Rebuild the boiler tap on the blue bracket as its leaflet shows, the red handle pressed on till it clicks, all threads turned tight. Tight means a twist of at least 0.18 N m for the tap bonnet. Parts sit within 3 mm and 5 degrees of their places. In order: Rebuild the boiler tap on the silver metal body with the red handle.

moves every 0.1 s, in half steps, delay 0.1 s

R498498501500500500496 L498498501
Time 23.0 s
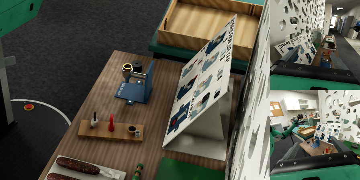C539 R427669489585507552553493415110e335743482 L540679600502507400401514499110e484728708

R509504505499502503500
R525510509499508509493
R545520516498514516500
R563528522496518523492
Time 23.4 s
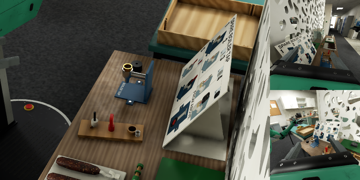C539 R431670490587511549549495413099e335742481 L540679600502508400401514499110e484728708

R572536525497522525500
R575542526495524526492e510452451
R572548525496524527500e527454450
R570552524496524527493e543458452
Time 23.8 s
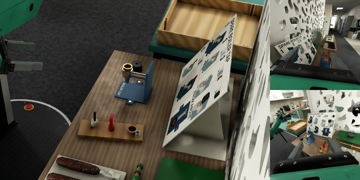C539 R447678496589529535536501407083e334732471 L540679600502508400401514499110e484728708

R565558523496524527500e560472463
R561562523496524527492e578488475
R558566520496522527500e586504489
R552572518496522527492
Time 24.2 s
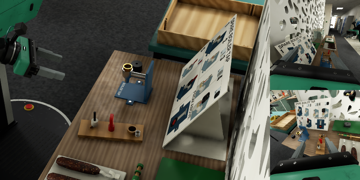C539 R461691501586547518519504402068e347726463 L540679600502508400401514499110e484728708

R547576515496524527500
R540580514496524527493
R533582513496522527500
R526586511496522527494
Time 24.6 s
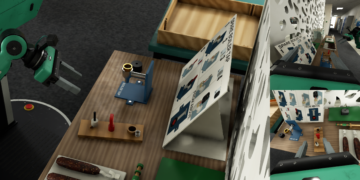C539 R472708504577564503501504400053e364730465 L540679600502507400401514499110e484728708

R520582507496520523500
R513576506496518521497
R506560504497512514500
R503540501499506507500
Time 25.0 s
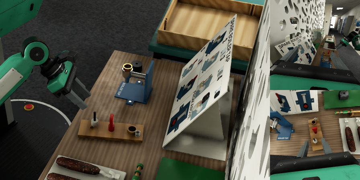C539 R476725505565576491486500401044e373734470 L540679600502507400401514499110e484728708

R500520500
hold
R498500501
hold
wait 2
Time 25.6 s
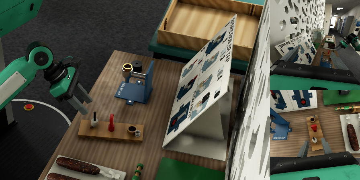C539 R477729505563577490485500401044e373736471 L540679600502507400401514499110e484728708

hold
R497496499
hold
R496498500
hold
R497498499
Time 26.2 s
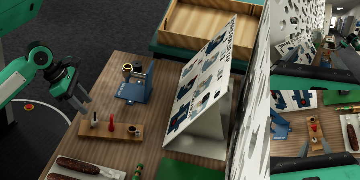C539 R477729505563577490485500401044e373736471 L540679600502507400401514499110e484728708

R500500500502500499496
R509506501
R518516501499500498493
R526528500
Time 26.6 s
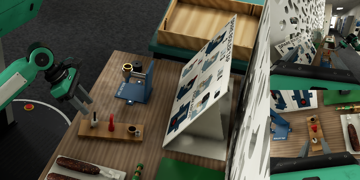C539 R478730505564577491485500401032e373736472 L540679600502507400401514499110e484728708

R529536501501500497500
R520534501
R507530501
R500522500
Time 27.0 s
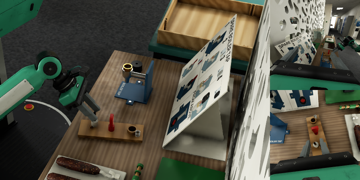C539 R484737506564576491485501401032e374739474 L540679600502507400401513499110e484728708

R498516501499500498497
hold
hold
R497498499500500500470
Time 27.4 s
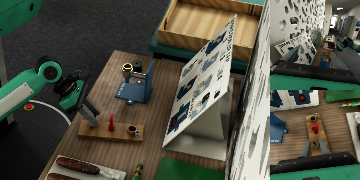C539 R484740506565575490485500401029e372740475 L540679600502507400401514499110e484728708

hold
hold
hold
hold
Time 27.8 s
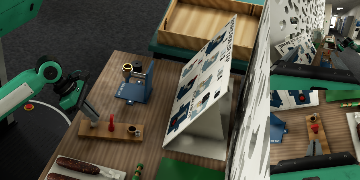C539 R484740506565576490485500401005e372740475 L540679600502507400401514499110e484728708

hold
R497486499
R497474503
R507456517500496500500
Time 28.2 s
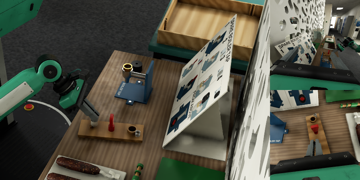C539 R484738506565576490485500401005e373740475 L540679600502507400401514499110e484728708

R516440535500492500500
R526438559500488500500
R534442579502486499500
R538448588502486499500
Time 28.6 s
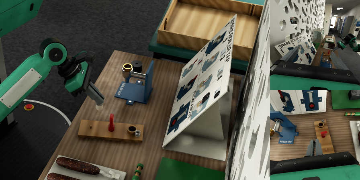C539 R488727515565576495492500400006e384737475 L540679600502507400401514499110e484728708

R540450589499486498500e596474524
R541454591499486498500e593462517
R540458589501486497500e587462523
R535464583502486499500e578454516
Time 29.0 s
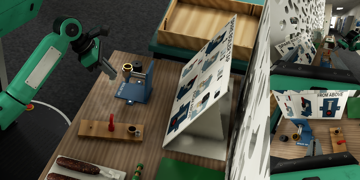C539 R497717535566575501502500400006e405732480 L540680600502507400401513499110e484728708

R531468572500488500500e566456514
R521478552500492500500e547472515
R513486533502494499500
R504492516
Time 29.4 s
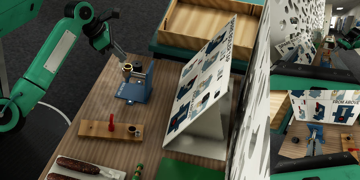C539 R503712549566575506509500400006e419724484 L540680600502507400401513499110e484728708

hold
R497498499499500498500
R497498499
hold
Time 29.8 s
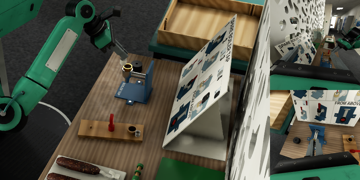C539 R504711550566575507510500401006e420724485 L540679600502507400401514499110e484728708

R501498502
R512506514
R523514525
R519518520
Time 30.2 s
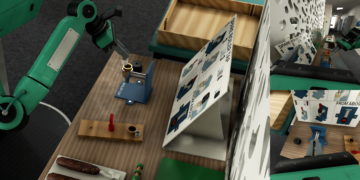C539 R506712552566575507510500401006e421724486 L540679600502507400401514499110e484728708

R505516507
R497516499
R496518500502500499500
R498522501
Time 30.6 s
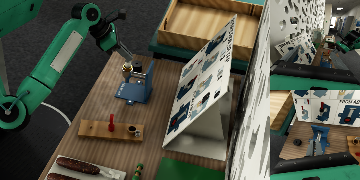C539 R508716554566575507510500401006e422725488 L540679600502507400401514499110e484728708

R497522499
R497516499
R497512499
R497508499
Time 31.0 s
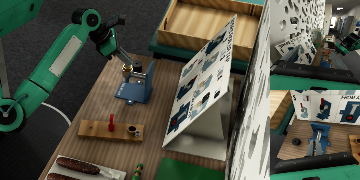C539 R508720554566575508510501401006e420727488 L540679600502507400401514499110e484728708

R497504499
hold
hold
R497500499500500500526
hold
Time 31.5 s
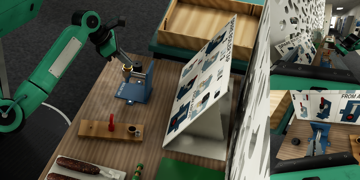C539 R508721554566574507510501401006e419728488 L540679600502507400401514499110e484728708

hold
hold
R498492501
R496480501
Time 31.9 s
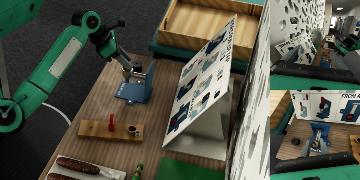C539 R508722554566575507510501401032e419728488 L540679600502507400401513499110e484728708

R498458494499506503500
R498434484500518506500e542436485
R501426461501526508500e541396458
R507438431499530509500e523394444
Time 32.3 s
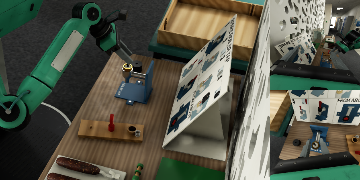C539 R508714553565576504504501400032e424721487 L540679600502507400401514499110e484728708

R512466407502532510503e500426451
R513496398503534512500e482464460
R512522396503534512500e476480467
R513538398502532510500e472494473
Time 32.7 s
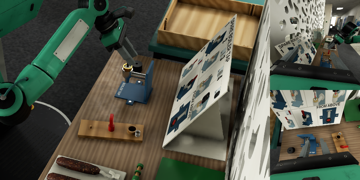C539 R510706535558581490481501402035e425705477 L540679600502507400401514499110e484728708

R512548402504532509500
R511554409504532509500
R509562415504534509500
R508566419506532509500
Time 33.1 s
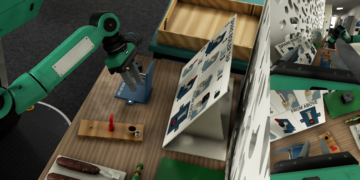C539 R514717514548586480458502409035e419706472 L540679600502507400401514499110e484728708

R508568428506530509500
R504564440505528507500
R501554461504522505500
R500538478501514504500
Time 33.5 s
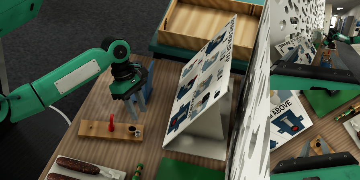C539 R516731499536589474438502421035e416710472 L540679600502507400401513499110e484728708

R499520492500508500500
R497508499
R497502499500500500500
R497498499
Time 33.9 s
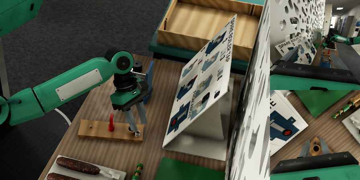C539 R517737496533590472433502426035e416712473 L540679600502507400401514499110e484728708

hold
R499504503500500500496
R500518504
R500530504500500500497
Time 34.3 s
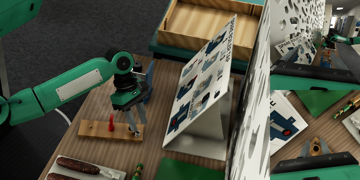C539 R517738496533590472433502426030e416712473 L540679600502507400401514499110e484728708

R499534503
R498530501
R498522501
R496512500
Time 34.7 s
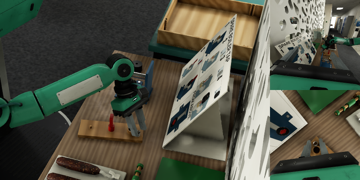C539 R517744497533590472433502426027e415715474 L540679600502507400401513499110e484728708

R497504499
hold
R498498501
R498498501500500500482
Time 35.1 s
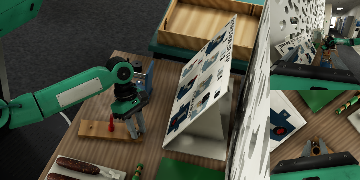C539 R517746497533590472433502426027e415716475 L540679600502507400401514499110e484728708

hold
hold
hold
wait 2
R497486499
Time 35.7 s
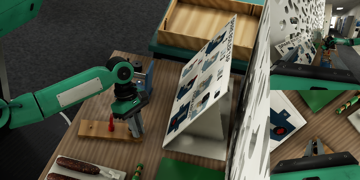C539 R517746497533590472433501426014e415716475 L540679600502507400401514499110e484728708

R497472503500498500500
R493456520500492500500
R489446543500484500500
R487438564499478498500
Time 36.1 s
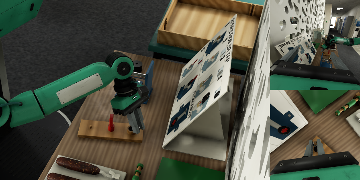C539 R517742499533590473435501424014e416714474 L540679600502507400401514499110e484728708

R483436580500474500500
R481438587500472500500e527470504
R482440589500472500500e530458501
R480442590501472502500e533462508
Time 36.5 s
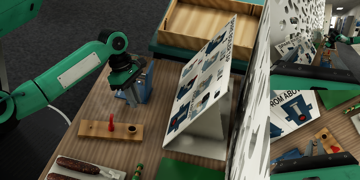C539 R514728515539590479450501413014e420709474 L540679600502507400401514499110e484728708

R481444592503472501500
R482446594502472499500e537462517
R479448593500472500500e538448513
R480456584500474500500e535458518
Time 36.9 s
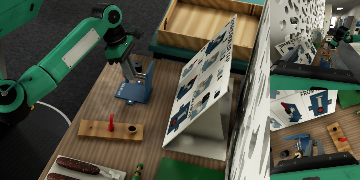C539 R510717535542590487469501405014e427701477 L540679600502507400401514499110e484728708

R482466574500478500500
R487482555500484500500
R490496534502490499500
R493502516
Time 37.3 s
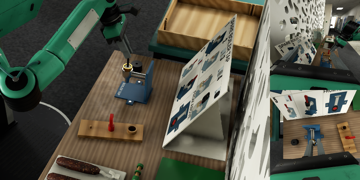C539 R506710550543590493485500401014e434695481 L540679600502507400401514499110e484728708

hold
R498498501
hold
R498498501
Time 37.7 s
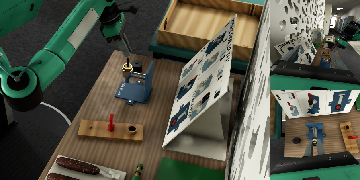C539 R506710552544590495487501401014e434695482 L540679600502507400401514499110e484728708

R504506505
R508516510
R506518509
R501514504
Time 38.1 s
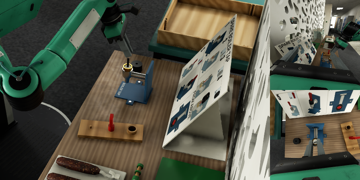C539 R507712554544590495487501401014e435696483 L540679600502507400401514499110e484728708

R498514501
R497518499
R497524499
R497528499
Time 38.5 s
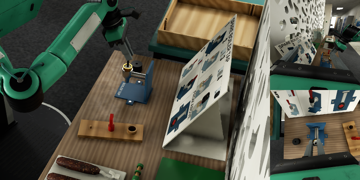C539 R507716554544590495487501401014e434698483 L540679600502507400401514499110e484728708

R497526499
R497520499
R497516499
R497510499498500501500
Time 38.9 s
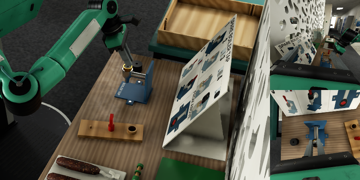C539 R508721554544590495487501401014e433701483 L540679600502507400401514499110e484728708

R497504499
hold
hold
R498500501500500500515
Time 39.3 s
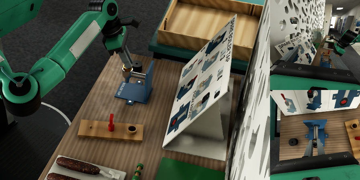C539 R508723554543590494487500401014e433702483 L540679600502507400401514499110e484728708

hold
hold
hold
R497492499 L499498509
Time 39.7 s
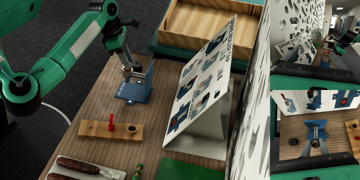C539 R508723554543590494487500401029e433702483 L540679600502507400401514499110e484728708

R496480500 L502498525
R497458503501494504506 L505498545
R496432512503486512500 L510496563
R503436533503480518507e537442522 L513498575
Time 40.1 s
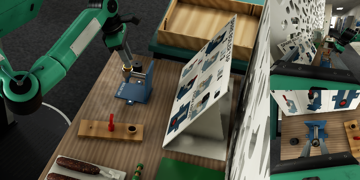C539 R507719554542591495488500401035e434699483 L541680605502507400401514499110e482728710

R512474562502478521500e549442543 L514498576
R519518579500476522507 L513498570
R518554577498476522500 L512498562
R514574568498476522507 L509498548
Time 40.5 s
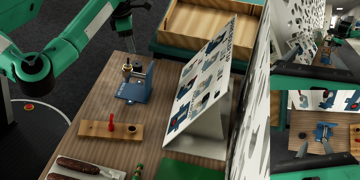C539 R510714566528596501505500400049e443689492 L545679621502507400401513499110e477729713

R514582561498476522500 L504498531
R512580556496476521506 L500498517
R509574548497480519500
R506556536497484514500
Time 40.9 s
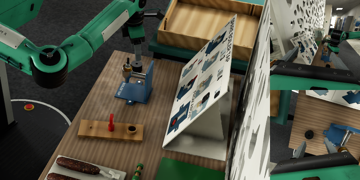C539 R513731580510599502523499403062e450694506 L547680629502507400401514499110e476729714

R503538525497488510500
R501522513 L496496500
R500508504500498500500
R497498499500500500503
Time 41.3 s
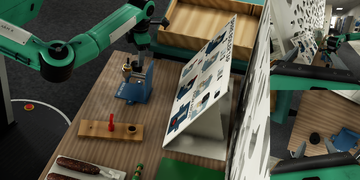C539 R515740586502600500531500405062e452696515 L547680630502507400401513499110e476729715

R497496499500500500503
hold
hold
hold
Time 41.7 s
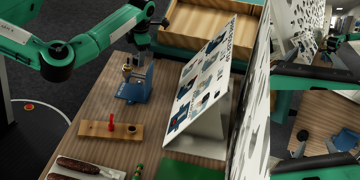C539 R515740586502600500532500405065e453696515 L547679630502507400401514499110e476729715

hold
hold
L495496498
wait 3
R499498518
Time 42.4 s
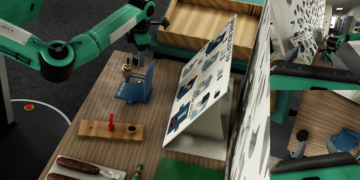C539 R515740586502600500532500405065e453696515 L546679629502507400401513499110e476729715

R500498537
R499502550
R499506552500500500495
R500512539
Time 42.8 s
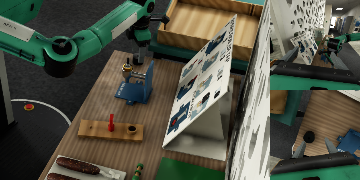C539 R515741594502600500531500405065e454696520 L546679629502507400401513499110e476729715

R500518522
R497526508499500498500
R496530501
R497528499
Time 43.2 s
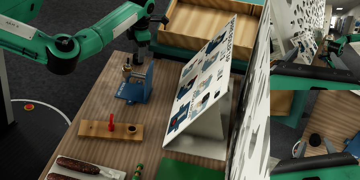C539 R515746599502600500532499405060e455697526 L546679629502507400401513499110e476729715

R499520498
hold
R497500499
R497498499500500500460
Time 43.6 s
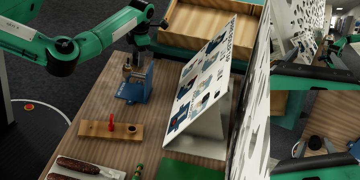C539 R516750599502600500531499405060e454699526 L546679629502507400401514499110e476729715

R497498499500500500460
R498498501500500500460
R496498501500500500460
hold
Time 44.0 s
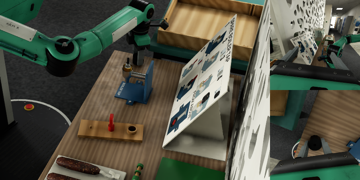C539 R516750599502600500531499405041e454699526 L546679629502507400401513499110e476729715

R497498499
hold
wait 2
R497486499
R497470497500498500500
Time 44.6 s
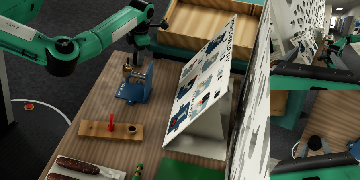C539 R515750599502600500531499405041e454699526 L546679629502507400401513499110e476729715

R493452483500488500500
R490438465500476500500e501474470
R487430447500468500500e493474451
R486430439500464500500
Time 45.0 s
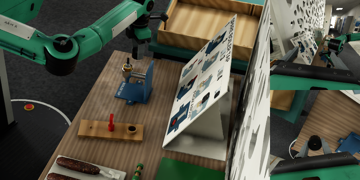C539 R514739594502600500543499410041e455695522 L546679629502507400401514499110e476729715

R485432435500464500500
R484430433500464500500e489438435
R483432431501462502500e488434438
R484434429501462502500 L496496500
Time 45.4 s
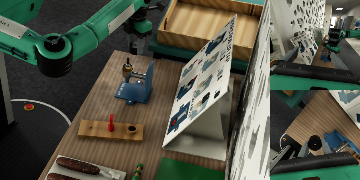C539 R512725579502600500566498425041e452686508 L546679629502507400401513499110e476729715

R484436429500464500500
R484438429500464500500e475438443
R484442429500466500500e475438448
R484450433500468500500
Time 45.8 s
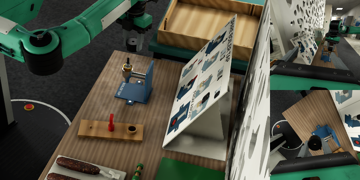C539 R509712564502600500584498446041e448674495 L546679629502507400401513499110e476729715

R488470449500476500500
R491488467500478500500
R496496484500452500500
R496498495499420498500
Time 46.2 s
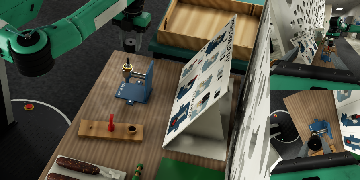C539 R507707554502600500594498465041e443669487 L546679629502507400401514499110e476729715

R497498499499404498500
R497498499499406498500
R498498501500442500500
R498500501500480500500
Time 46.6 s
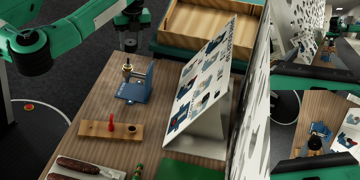C539 R507706554502600500596498530041e442669486 L546679629502507400401513499110e476729715

hold
R497498499
R496498500
R496506500
R495516498
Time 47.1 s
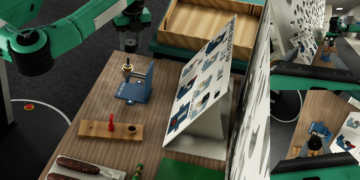C539 R507707554502600500595498533041e442669487 L546679629502507400401513499110e476729715

R493520499
R493522499497498499500
R493520499
R494518500500500500500
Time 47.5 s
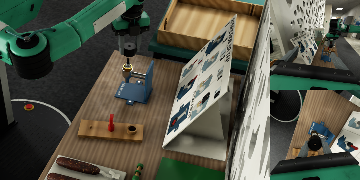C539 R506711554502600499594498533041e442671486 L546679629502507400401513499110e476729715

R496520500
R497524499
R497524499
R497522499
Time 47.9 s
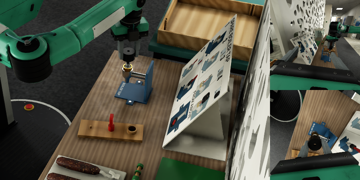C539 R506716554502600499594499533041e441674486 L546679629502507400401513499110e476729715

R497520499
R497516499
R497514499
R497512499
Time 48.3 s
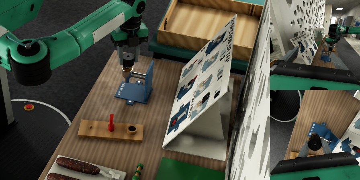C539 R506721554502600499594499533041e441676485 L546679629502507400401513499110e476729715

R497510499
R498510501
R498508501
R497506499
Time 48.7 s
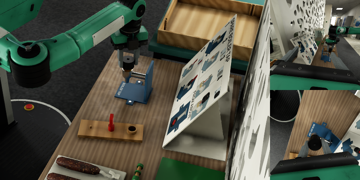C539 R506723554502600500594498533041e441678485 L546679629502507400401514499110e476729715

R497506499
R497504499
hold
hold
R499504498500544500500
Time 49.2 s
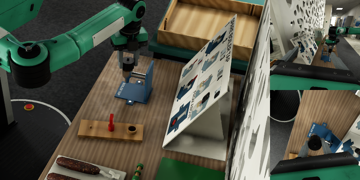C539 R506724554502600499594499533041e441678485 L546679629502507400401514499110e476729715

R499504498500586500500
R499504498500602500500
R499504498500604500500
R499504498500606500500e500520504
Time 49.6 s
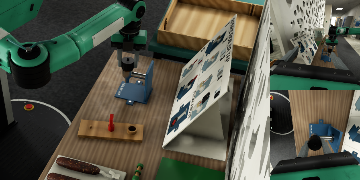C539 R506724554502600499599498484041e441679486 L546679629502507400401514499110e476729715

R501506497500606500500
R501506497502606499500
R501506497502606499500
R500506496500606500500
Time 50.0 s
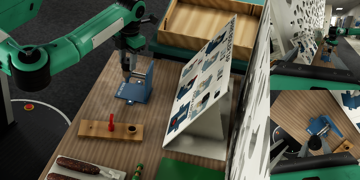C539 R505724554502600499560498420041e441682486 L546679629502507400401514499110e476729715

R502506495502606499500
R502506495502606499500
R502506495500606500500e500522506
R501506493502606499500e501506502 L499498498
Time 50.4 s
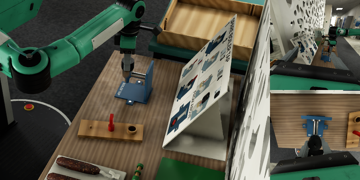C539 R505724554502600499486499401041e441684487 L546679630502507400401514499110e476729715

R501506493502606499500e498490494
R501506493500606500500
R501506491500606500500
R501506491500606500500
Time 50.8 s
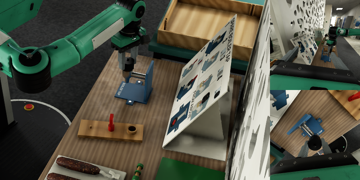C539 R506724555501600499421501438041e441684487 L546679630502507400401514499110e476729715

R499506492500606500500
R499506492500606500500
R499506492500598500513
R497504493500564500500
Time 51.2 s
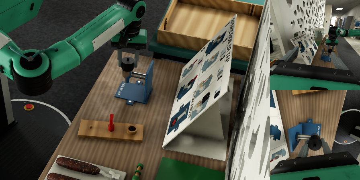C539 R506724555501600499401502511041e441687488 L546679630502507400401513499110e476729715

R498500494502518499500
R498494501501460497500
R497494503499414498500
R498496501500396500500
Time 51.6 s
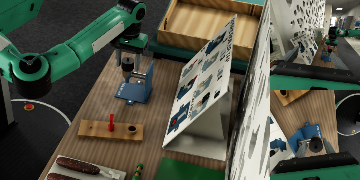C539 R506725553502600500403502526054e441688487 L546679629502507400401514499110e476729714

R497498499500392500500
R497498499500392500500
R497496499499392498500
R497498499499392498500
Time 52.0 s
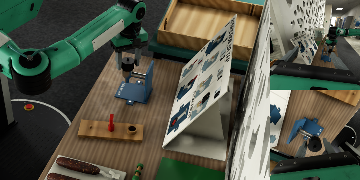C539 R506725554501600499414501449054e441684486 L546679629502507400401513499110e476729715

R497498499500392500500
R497498499500392500500
R497498499499392498500
R497498499499392498500
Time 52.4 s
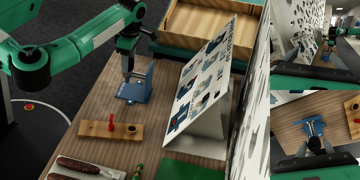C539 R506725554501600499477500403054e441681486 L546679629502507400401513499110e476729715

R498498501500392500500
R498498501500394500500
R498498501500394500500
R497498499500392500500
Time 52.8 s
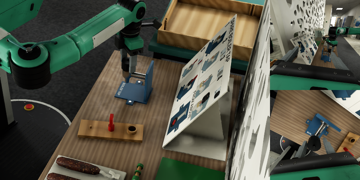C539 R506725554502600499554498416054e441679486 L546679629502507400401513499110e476729715

R497498499499392498500
R497498499499392498500
R497498499500392500500
R497498499500392500500
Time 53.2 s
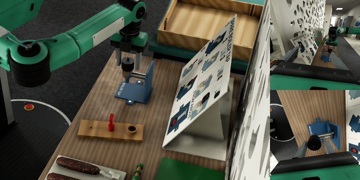C539 R506725554502600499598498481054e441677485 L546679629502507400401513499110e476729715

R497498499500392500500
R498496501500392500500
R498496501499392498500
R497498499499392498500
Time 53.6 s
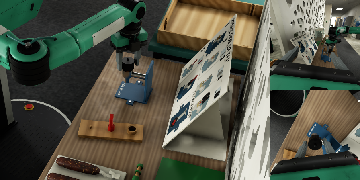C539 R506725554502600499582499558054e441675485 L546679629502507400401513499110e476729715

R497500499498392501500
R497498499498394501500
R496498501500400500500
R496498500500436500500
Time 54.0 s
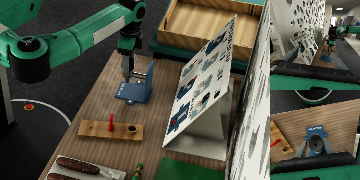C539 R506725554502600499515501599054e441674485 L546679629502507400401513499110e476729715

R497498499
hold
R498498501500500500460
R497498499500500500460
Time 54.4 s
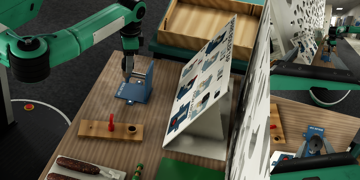C539 R506725554501600499487501599054e441673485 L546679629502507400401513499110e476729715

R497498499499500498460
R500498494499502498490
R500498494500508500490
R498498494500546500490
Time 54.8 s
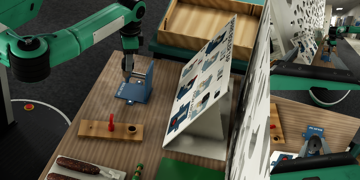C539 R506725554501600500487501599040e441673485 L546679630502507400401513499110e476729715

R498498494500586500500
R498498494500606500500
R498498494500610500500
R498498494500610500500
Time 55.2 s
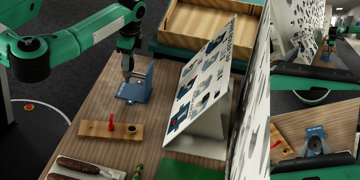C539 R506725554502600499538500593040e441674485 L546679630502507400401513499110e476729715

R498498494500610500500e501512502
R498498494500610500500
R498498494500610500500
R498498494500610500500
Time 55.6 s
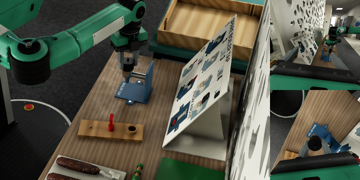C539 R506725554502600499593499537040e441676485 L546679630502507400401513499110e476729715

R498498494502610499500
R498498494502610499500
R500498494500610500500e502516506
R500498494500610500500
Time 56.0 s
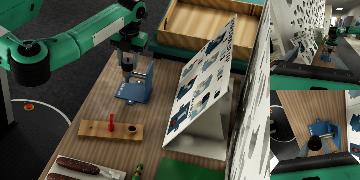C539 R506725554502600500591498459040e441677485 L546679629502507400401514499110e476729715

R500498494500610500500
R500500494500610500500
R500500494500610500500
R500500494500610500500
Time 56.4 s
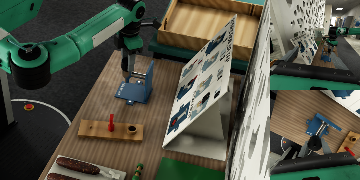C539 R506725554502600499534498406040e441680486 L546679630502507400401514499110e476729715

R500500494502612499500
R500500494502612499500
R500500494502610499500
R500500494502610499500e500522504
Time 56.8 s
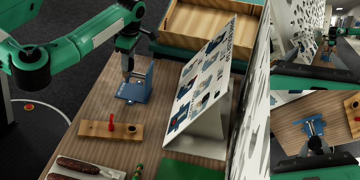C539 R506725554502600499455500411040e441682486 L546679630502507400401513499110e476729715

R500500494502610499500
R500500494502610499500
R498500494502610499500
R498500494502610499500
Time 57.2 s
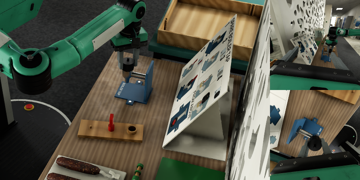C539 R506725554501600499405501470040e441685487 L546679630502507400401513499110e476729715

R498500494500604500500
R498500494499566498500
R498500494499526498500
hold
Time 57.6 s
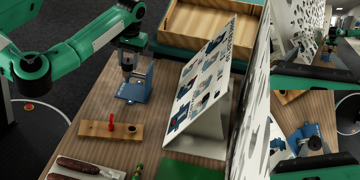C539 R506725554502600500407502536040e441688488 L546679629502507400401514499110e476729715

hold
R498500494500500500514
hold
hold
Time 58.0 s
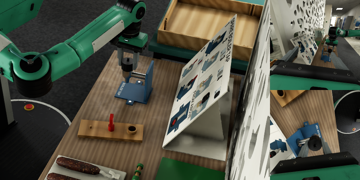C539 R506725554501600500408501538048e441688488 L546679629502507400401514499110e476729715

hold
R498498501499494498500
R498498501499456498500
R497498499500416500500
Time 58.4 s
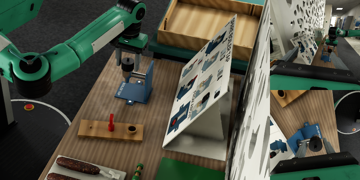C539 R506725554502600499407502537054e441688487 L546679629502507400401514499110e476729715

R497498497500396500500
R497498499499392498500
R498498501499392498500
R497496499500392500500
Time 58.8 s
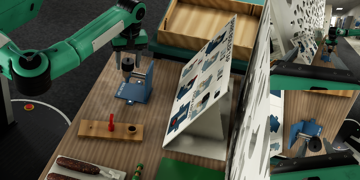C539 R506725554502600499405502467054e441685486 L546679629502507400401513499110e476729715

R497498499500392500500
R497498499500392500500
R497498499499394498500
R497498499499394498500
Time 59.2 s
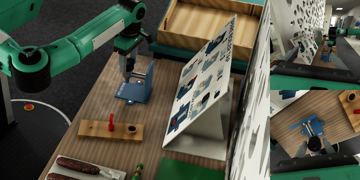C539 R506725554501600499458500409054e441682486 L546679629502507400401513499110e476729715

R497498499500392500500
R498498501500392500500
R498498501500392500500
R497496499499392498500
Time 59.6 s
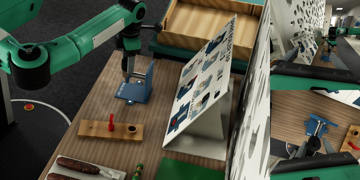C539 R506725554501600499536499407054e441679486 L546679629502507400401513499110e476729715

R497496499499392498500
R497498499500392500500
R498498501500392500500
R498498501500392500500
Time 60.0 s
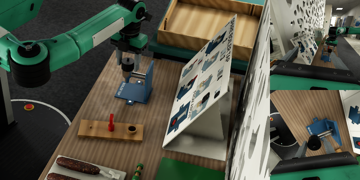C539 R506725554502600499592498462054e441677485 L546679629502507400401514499110e476729715

R497498499500392500500
R497498499500394500500
R497498499499394498500
R497498499499392498500
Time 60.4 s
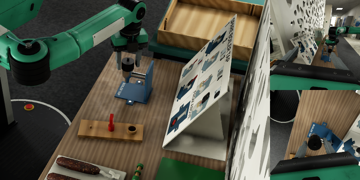C539 R506725554501600499592499540054e441676485 L546679629502507400401513499110e476729715

R497498499500392500500
R498498501498392501500
R498498501498392501500
R496498500500400500500
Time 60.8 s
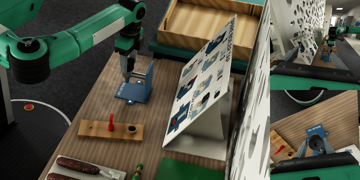C539 R506725554502600499535500594054e441674485 L546679629502507400401514499110e476729715

R497498499500436500500
R497498499
hold
R497498499499500498460
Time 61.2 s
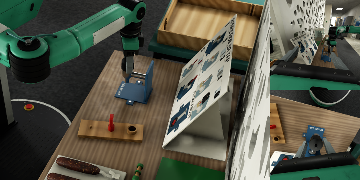C539 R506725554501600499487501599054e441673485 L546679629502507400401514499110e476729715

R497498499501500497460
R497498499502500499460
R500498494500502500460
R500498494500508500500
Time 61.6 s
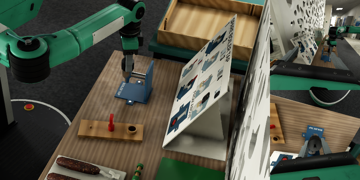C539 R506725554502600500486501599040e441674485 L546679630502507400401514499110e476729715

R500498494500546500500
R500498494500586500500
R500498494500606500500
R498498494501610502500
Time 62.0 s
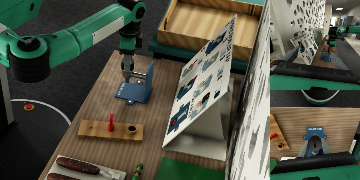C539 R506725554502600499518500598040e441674485 L546679630502507400401514499110e476729715

R498498494503610501500
R498498494502610499500
R500498494502610499500e501512502
R500498494502610499500
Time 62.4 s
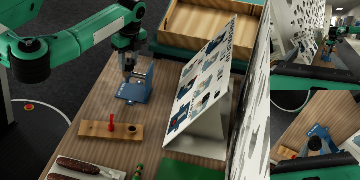C539 R506725554502600499583499555040e441675485 L546679630502507400401513499110e476729715

R500498494502610499500
R500498494502610499500
R500498494502610499500
R500498494502610499500e497514499
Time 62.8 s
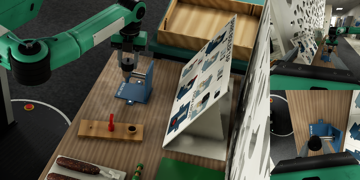C539 R506725554501600499598499478040e441677485 L546679630502507400401514499110e476729715

R500498494501610497500
R500498494501612497500
R500498494502612499500
R500498494500610500500e499520503
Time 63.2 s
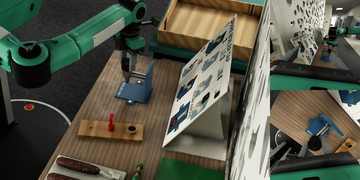C539 R506725554501600499552499414040e441679486 L546679629502507400401514499110e476729715

R500498494500610500500
R500498494500610500500
R500498494500610500500
R500500494500610500500
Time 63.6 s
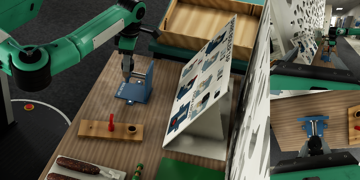C539 R506725554501600499474500403040e441682486 L546679629502507400401513499110e476729715

R500500494500610500500
R498500494500610500500
R498500494500610500500
R498500494500610500500
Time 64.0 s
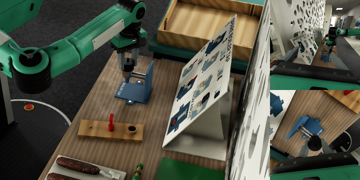C539 R506725554501600499412501452040e441684487 L546679630502507400401514499110e476729715

R498500494500610500500e498526505
R498500494500604500500
R498500494500566500500
hold
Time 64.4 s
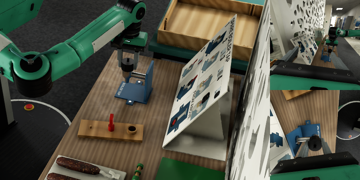C539 R506725554501600499404502528040e441688488 L546679630502507400401513499110e476729715

R498500494499506498500
hold
hold
R498500494500500500514
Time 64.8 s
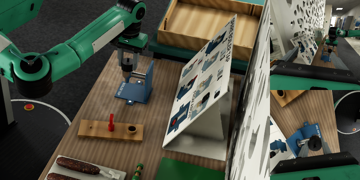C539 R506725554501600499408502538040e441689488 L546679630502507400401513499110e476729715

hold
hold
hold
R498498501499494498500
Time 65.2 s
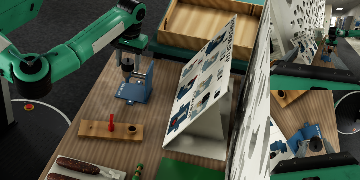C539 R506726553501600499408501538054e441689488 L546679629502507400401514499110e476729715

R498498501499456498500
R497498499500414500500
R497496499500394500500
R497496499500390500500
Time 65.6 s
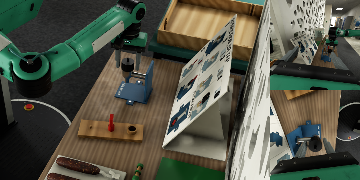C539 R506726554501600499400502507054e441687487 L546679629502507400401513499110e476729715

R497498499500390500500
R497498499500390500500
R497498499499390498500
R497498499501390497500
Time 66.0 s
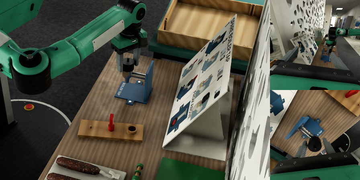C539 R506726554501600499427500431054e441684486 L546679629502507400401513499110e476729715

R497498499500390500500
R497498499500390500500
R498496501500390500500
R498498501500390500500
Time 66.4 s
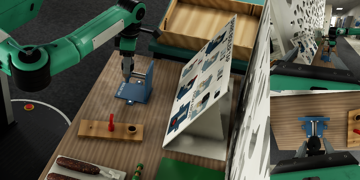C539 R506726554502600499501499400054e441681486 L546679629502507400401513499110e476729715

R498498501500390500500
R497498499499390498500
R497496499499390498500
R497498499500390500500
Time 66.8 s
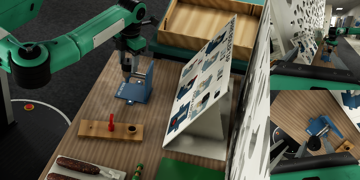C539 R506726554502600499574498433054e441678485 L546679629502507400401513499110e476729715

R497498499500390500500
R497498499500390500500
R498498501500390500500
R498498501500390500500
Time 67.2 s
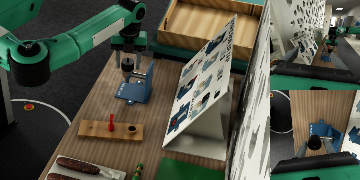C539 R506726554502600499600498508054e441676485 L546679629502507400401513499110e476729715

R497498499499390498500
R497498499499390498500
R497498499500390500500
R498498501498390501500
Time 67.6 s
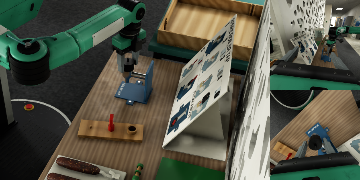C539 R506726554502600499562499579054e441675485 L546679629502507400401513499110e476729715

R498498501498390501500
R497498499500390500500
R497498499500390500500
R497498499499398498500
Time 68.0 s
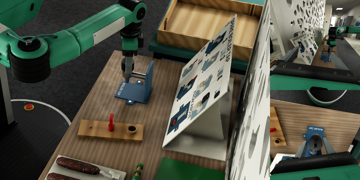C539 R506726554501600499484501599054e441674485 L546679629502507400401513499110e476729715

R497496499499436498500
R497498499500476500500
hold
R498498501500500500481
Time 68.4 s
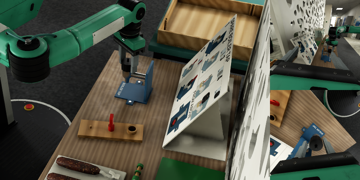C539 R506726554502600499439502579054e441673485 L546679629502507400401514499110e476729715

hold
hold
hold
R500498496499508498500
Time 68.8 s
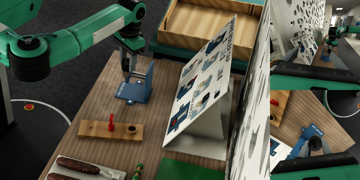C539 R506726554501600499439501579040e441673485 L546679630502507400401514499110e476729715

R500498496499546498494
R500498496500586500500
R500498496500604500500
R500498496500608500500
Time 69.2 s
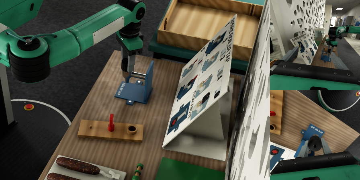C539 R506726554501600499467501594040e441673485 L546679629502507400401514499110e476729715

R500498494500610500500
R500498494500610500500
R500498494502608499500
R500498494502608499500
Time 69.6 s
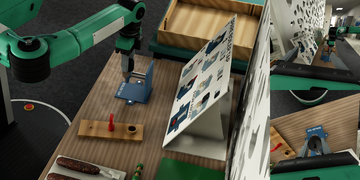C539 R506726554501600499544500590040e441674485 L546679630502507400401513499110e476729715

R500498494502610499500
R500498494502610499500e501512502
R500498494502610499500
R500498494502608499500
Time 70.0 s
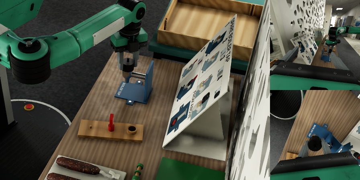C539 R506726554501600499595499532040e441676485 L546679630502507400401513499110e476729715

R500498494500608500500
R500498494500610500500
R500498494500610500500e498518501
R500498494500610500500
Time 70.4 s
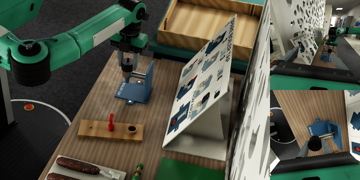C539 R506726554501600499589499454040e441677485 L546679629502507400401514499110e476729715

R500498494500610500500
R498498494500608500500
R498498494500608500500
R498500494500610500500
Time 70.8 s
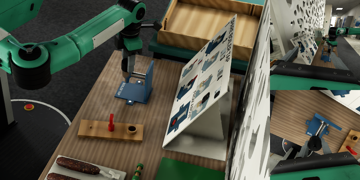C539 R506726554502600499530499404040e441680486 L546679629502507400401514499110e476729715

R498500494500610500500
R498500494500608500500
R498500494500600500500
R498500494502590499500e499518503
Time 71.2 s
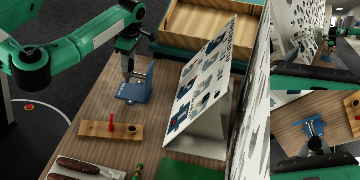C539 R506726554502600499452500412040e441682486 L546679629502507400401514499110e476729715

R498500494502576499500
R498500494502566499500
R498500494502556499500
R498500494500546500500
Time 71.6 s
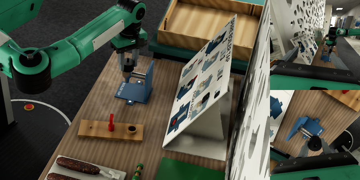C539 R506726554502600499412501452040e441684487 L546679630502507400401513499110e476729715

R498500494500528500500
hold
R499500496500506500500
hold
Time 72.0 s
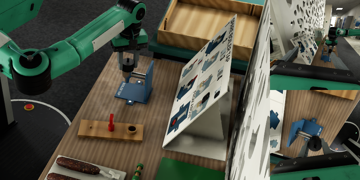C539 R506726554501600499405501470040e441685487 L546679629502507400401513499110e476729715

R499500496500504500518
hold
R497498497
hold
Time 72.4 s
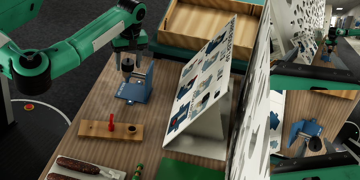C539 R506726554501600499404501471058e441685487 L546679629502507400401513499110e476729715

R497496499
R497486499
R497474499499502498497
R496454489499506498500
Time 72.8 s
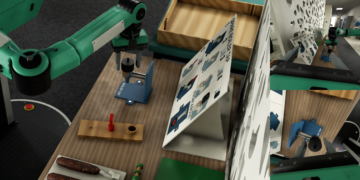C539 R506725554501600499404501472058e441685487 L546679629502507400401513499110e476729715

R491440471502510499497e491448478
R483452442502514499500e471452455
R477476416500516500496
R475506405501518502500
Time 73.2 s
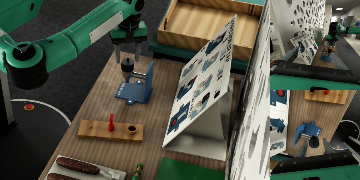C539 R504715547502600499402502478052e438676481 L546679630502507400401513499110e476729715

R476522404500518500497
R478534408500516500500
R477538410500516500496
R477542410500516500500
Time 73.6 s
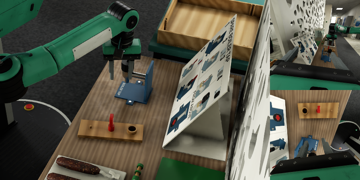C539 R500719527502600499400502491045e426679469 L546679629502507400401514499110e476729715

R478544412500516500500
R482542423500516500500
R483536436500514500497
R488526453500508500500
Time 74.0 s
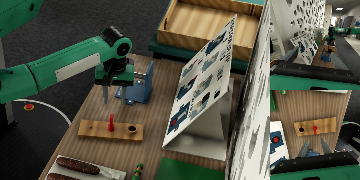C539 R496728509502600500400502503041e414683461 L546679629502507400401514499110e476729715

R492516469500506500500
R495508487
R496502495
hold
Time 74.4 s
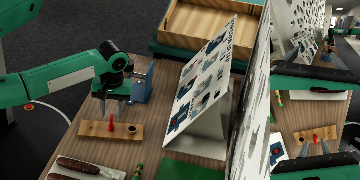C539 R495733501501600500400501508038e410685459 L546679629502507400401514499110e476729715

hold
R500512504500498500494
R501528508500498500488
R499542509500498500500
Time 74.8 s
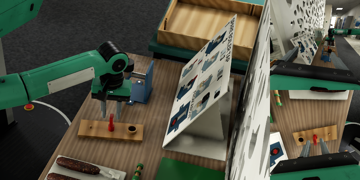C539 R495735502501600500400501507026e410686459 L546679629502507400401514499110e476729715

R498544505500498500500
R497536503500498500500
R498522501
R498510501
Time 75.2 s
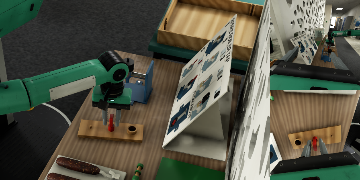C539 R495743503501600500400501506026e411690460 L546679629502507400401513499110e476729715

hold
hold
R497498499500500500474
hold
hold
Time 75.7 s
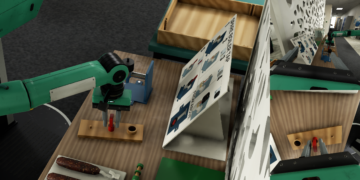C539 R495744503501600500400501506025e411691460 L546679629502507400401514499110e476729715

hold
hold
hold
R498486501
R500472504
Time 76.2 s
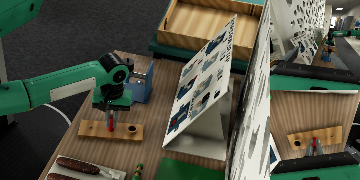C539 R495744503501600500400501506009e411691460 L546679629502507400401513499110e476729715

R504458520500502500500
R508448540500506500500
R512440562500508500500
R515438576500510500500
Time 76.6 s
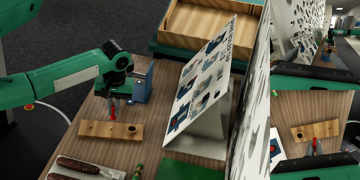C539 R497735509501600500400501509009e414687462 L546679629502507400401514499110e476729715

R518436583500510500500
R519440585500510500500
R519442585500510500500
R518442588502510499500
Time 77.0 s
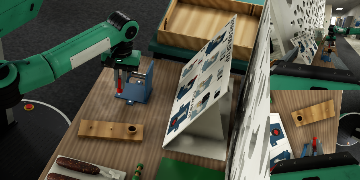C539 R501722527501600499401501516009e425682469 L546679629502507400401513499110e476729715

R518442588502510499500e555464551
R517444586500510500500e554442554
R516448578500510500500e545440549
R514456568502508499500
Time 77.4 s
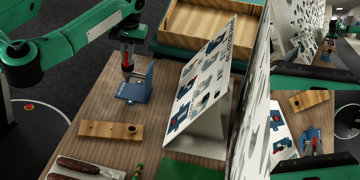C539 R505710546501600499403501524009e437673480 L546679629502507400401514499110e476729715

R509468548502506499500
R506476530
R501490513
hold
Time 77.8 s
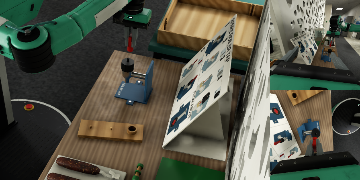C539 R507704555501600500404501527009e443667487 L546679629502507400401514499110e476729715

R497498499
hold
R496498500
R495506498
R494514496
R492516497
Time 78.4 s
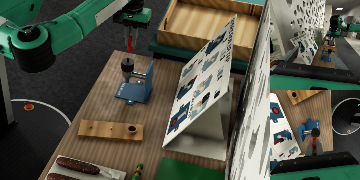C539 R507705555501600500404501527009e443667488 L546679629502507400401514499110e476729715

R492516497
R492516497499500498500
R494516496
R494512496
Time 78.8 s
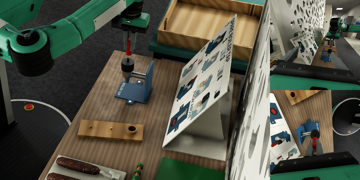C539 R506709555502600500404502527009e442669486 L546679629502507400401513499110e476729715

R497508497
R497506499
R497504499
R497504499
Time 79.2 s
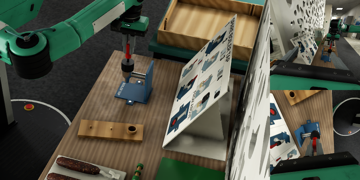C539 R506711554502600499404502527009e442671486 L546679629502507400401513499110e476729715

R497506499
R497506499
R497504499
R497504499
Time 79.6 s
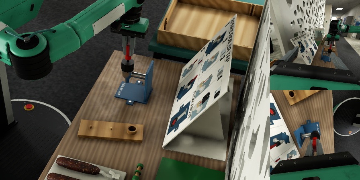C539 R506712554502600500404502527009e442671486 L546679629502507400401514499110e476729715

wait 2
R498498501
R499494503
R499492503
R496494501
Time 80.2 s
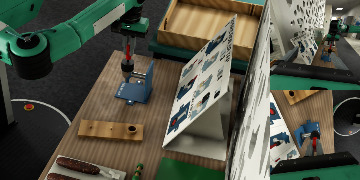C539 R506712555502600500404502527009e442671486 L546679629502507400401513499110e476729715

R496500500
R497502499
R497504499
R498504501
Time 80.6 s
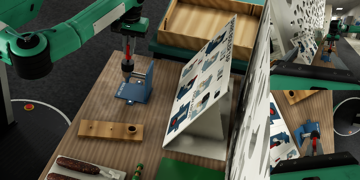C539 R506712555502600500404502527009e442671486 L546679629502507400401514499110e476729715

R498506501
R498508501
R498510501
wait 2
R498500501
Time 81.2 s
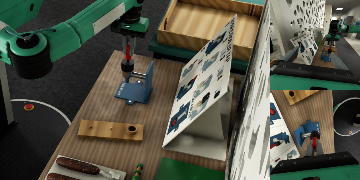C539 R506712555502600499404502527009e442671486 L546679629502507400401514499110e476729715

R498494501
R498492501
R496494501
R496498500
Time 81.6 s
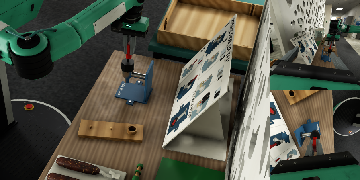C539 R506712555502600500404502527009e442671486 L546679629502507400401513499110e476729715

R497502499
R497504499
R497506499
R497508499
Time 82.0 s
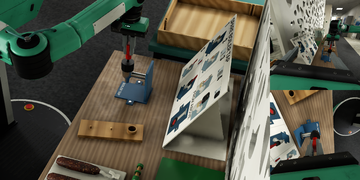C539 R506712555502600499404502527009e442671486 L546679629502507400401514499110e476729715

R498510501
hold
hold
R498506501
R500502500
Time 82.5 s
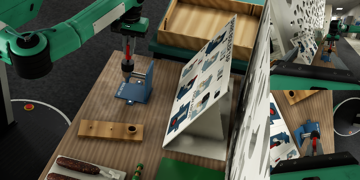C539 R506712555502600499404502527009e442671486 L546679629502507400401514499110e476729715

R500500500
hold
R499500503
hold
R497500503
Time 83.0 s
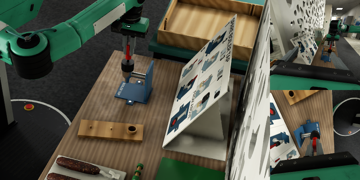C539 R506712555501600499404502527009e442671486 L546679629502507400401514499110e476729715

hold
R494500502
hold
R496500500
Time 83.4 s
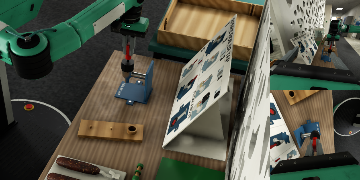C539 R506712555502600499404503527009e442671486 L546679629502507400401513499110e476729715

hold
R497500497
R499500498
hold
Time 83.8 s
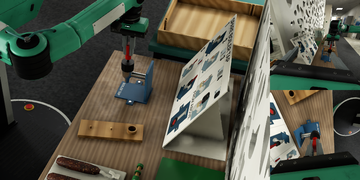C539 R506713554502600499404502527009e442671486 L546679629502507400401513499110e476729715

R501498502
hold
R501498504
R500498504
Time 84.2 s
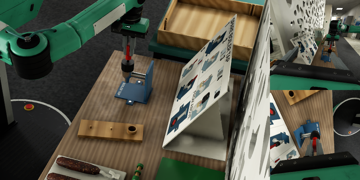C539 R506713554501600499404501527009e442671486 L546679629502507400401514499110e476729715

R498498505
R496498506
hold
R495498504502500499500
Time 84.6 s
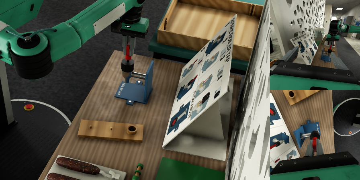C539 R506713555502600498404502528009e442671486 L546679629502507400401513499110e476729715

R494498502
R494498500
R495498498
R497498497
R499498498
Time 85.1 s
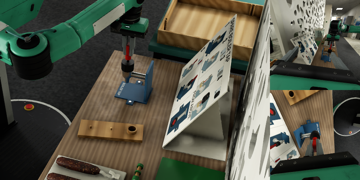C539 R506713554502600499404502527009e442671486 L546679630502507400401513499110e476729715

R500500500
R499500503
R497502503
R497504503
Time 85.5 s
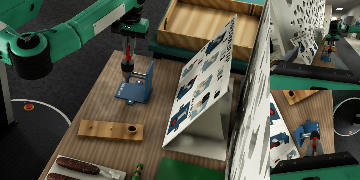C539 R506713554502600499404502528009e442671486 L546679629502507400401513499110e476729715

hold
hold
R498500501
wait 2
R498506501
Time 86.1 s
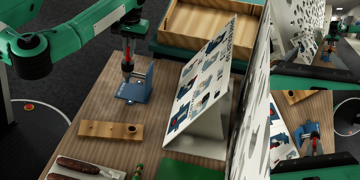C539 R506714555502600499404502528009e442672486 L546679629502507400401514499110e476729715

R497512499
R497514499
R497516499
R497520499
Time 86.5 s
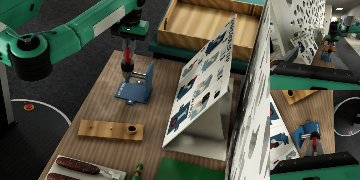C539 R506715555502600499404502527009e442673486 L546679629502507400401514499110e476729715

R497522499
R498524501
hold
R498522501
R498518501
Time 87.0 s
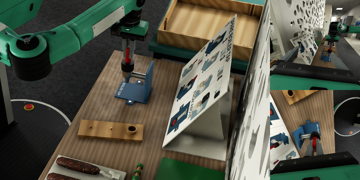C539 R506715554502600499404502527009e442673486 L546679629502507400401514499110e476729715

R498510501
R498504501
R498498501
R498494501
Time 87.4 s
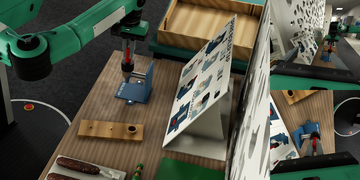C539 R506715554501600499404502527009e442673486 L546679629502507400401513499110e476729715

hold
hold
R498492501
R498490501
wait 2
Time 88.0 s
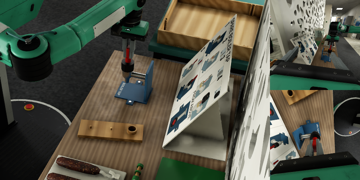C539 R506715554501600499404502527009e442673486 L546679629502507400401513499110e476729715

R498492501502500499525
R498494501502500499533
R498482501
R497468499500500500529
R497446499
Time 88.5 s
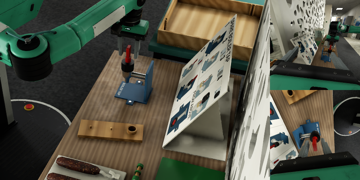C539 R506714555502600500404502527042e442672486 L546679630502507400401514499110e476729715

R493430499499498498514e501456502
R478428498498492490500e488448487
R462440498497486482505
R451462496497480477500
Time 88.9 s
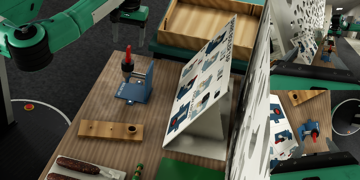C539 R504701555505600499403505525073e441663485 L546679629502507400401513499110e476729715

R447480496497478475505
R445490496496476474500
R445490496496476474504
R445488496496478474500
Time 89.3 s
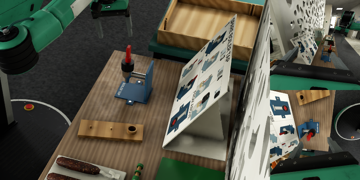C539 R494695554523597499403523509083e433661476 L546679629502507400401514499110e476729715

R447488498497478475503
R458490497498482479500
R469494497498486486500
R482496499499492492500
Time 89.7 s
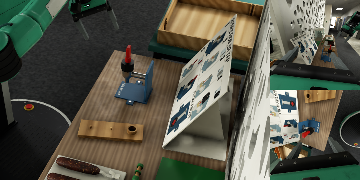C539 R483693553541591501409541493090e424661468 L546679629502507400401514499110e476729715

hold
hold
hold
hold
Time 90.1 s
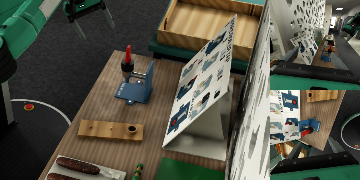C539 R481693553544590503411544490090e422661466 L546679629502507400401513499110e476729715

hold
hold
hold
hold
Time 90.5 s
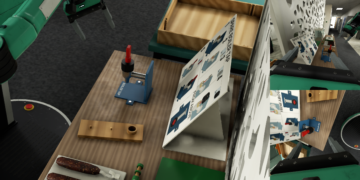C539 R481693553544590502411544490090e422661466 L546679629502507400401513499110e476729715

hold
hold
hold
hold
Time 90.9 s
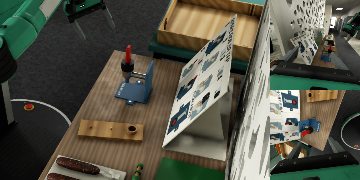C539 R481693553544590502411544490090e422661466 L546679629502507400401513499110e476729715

done
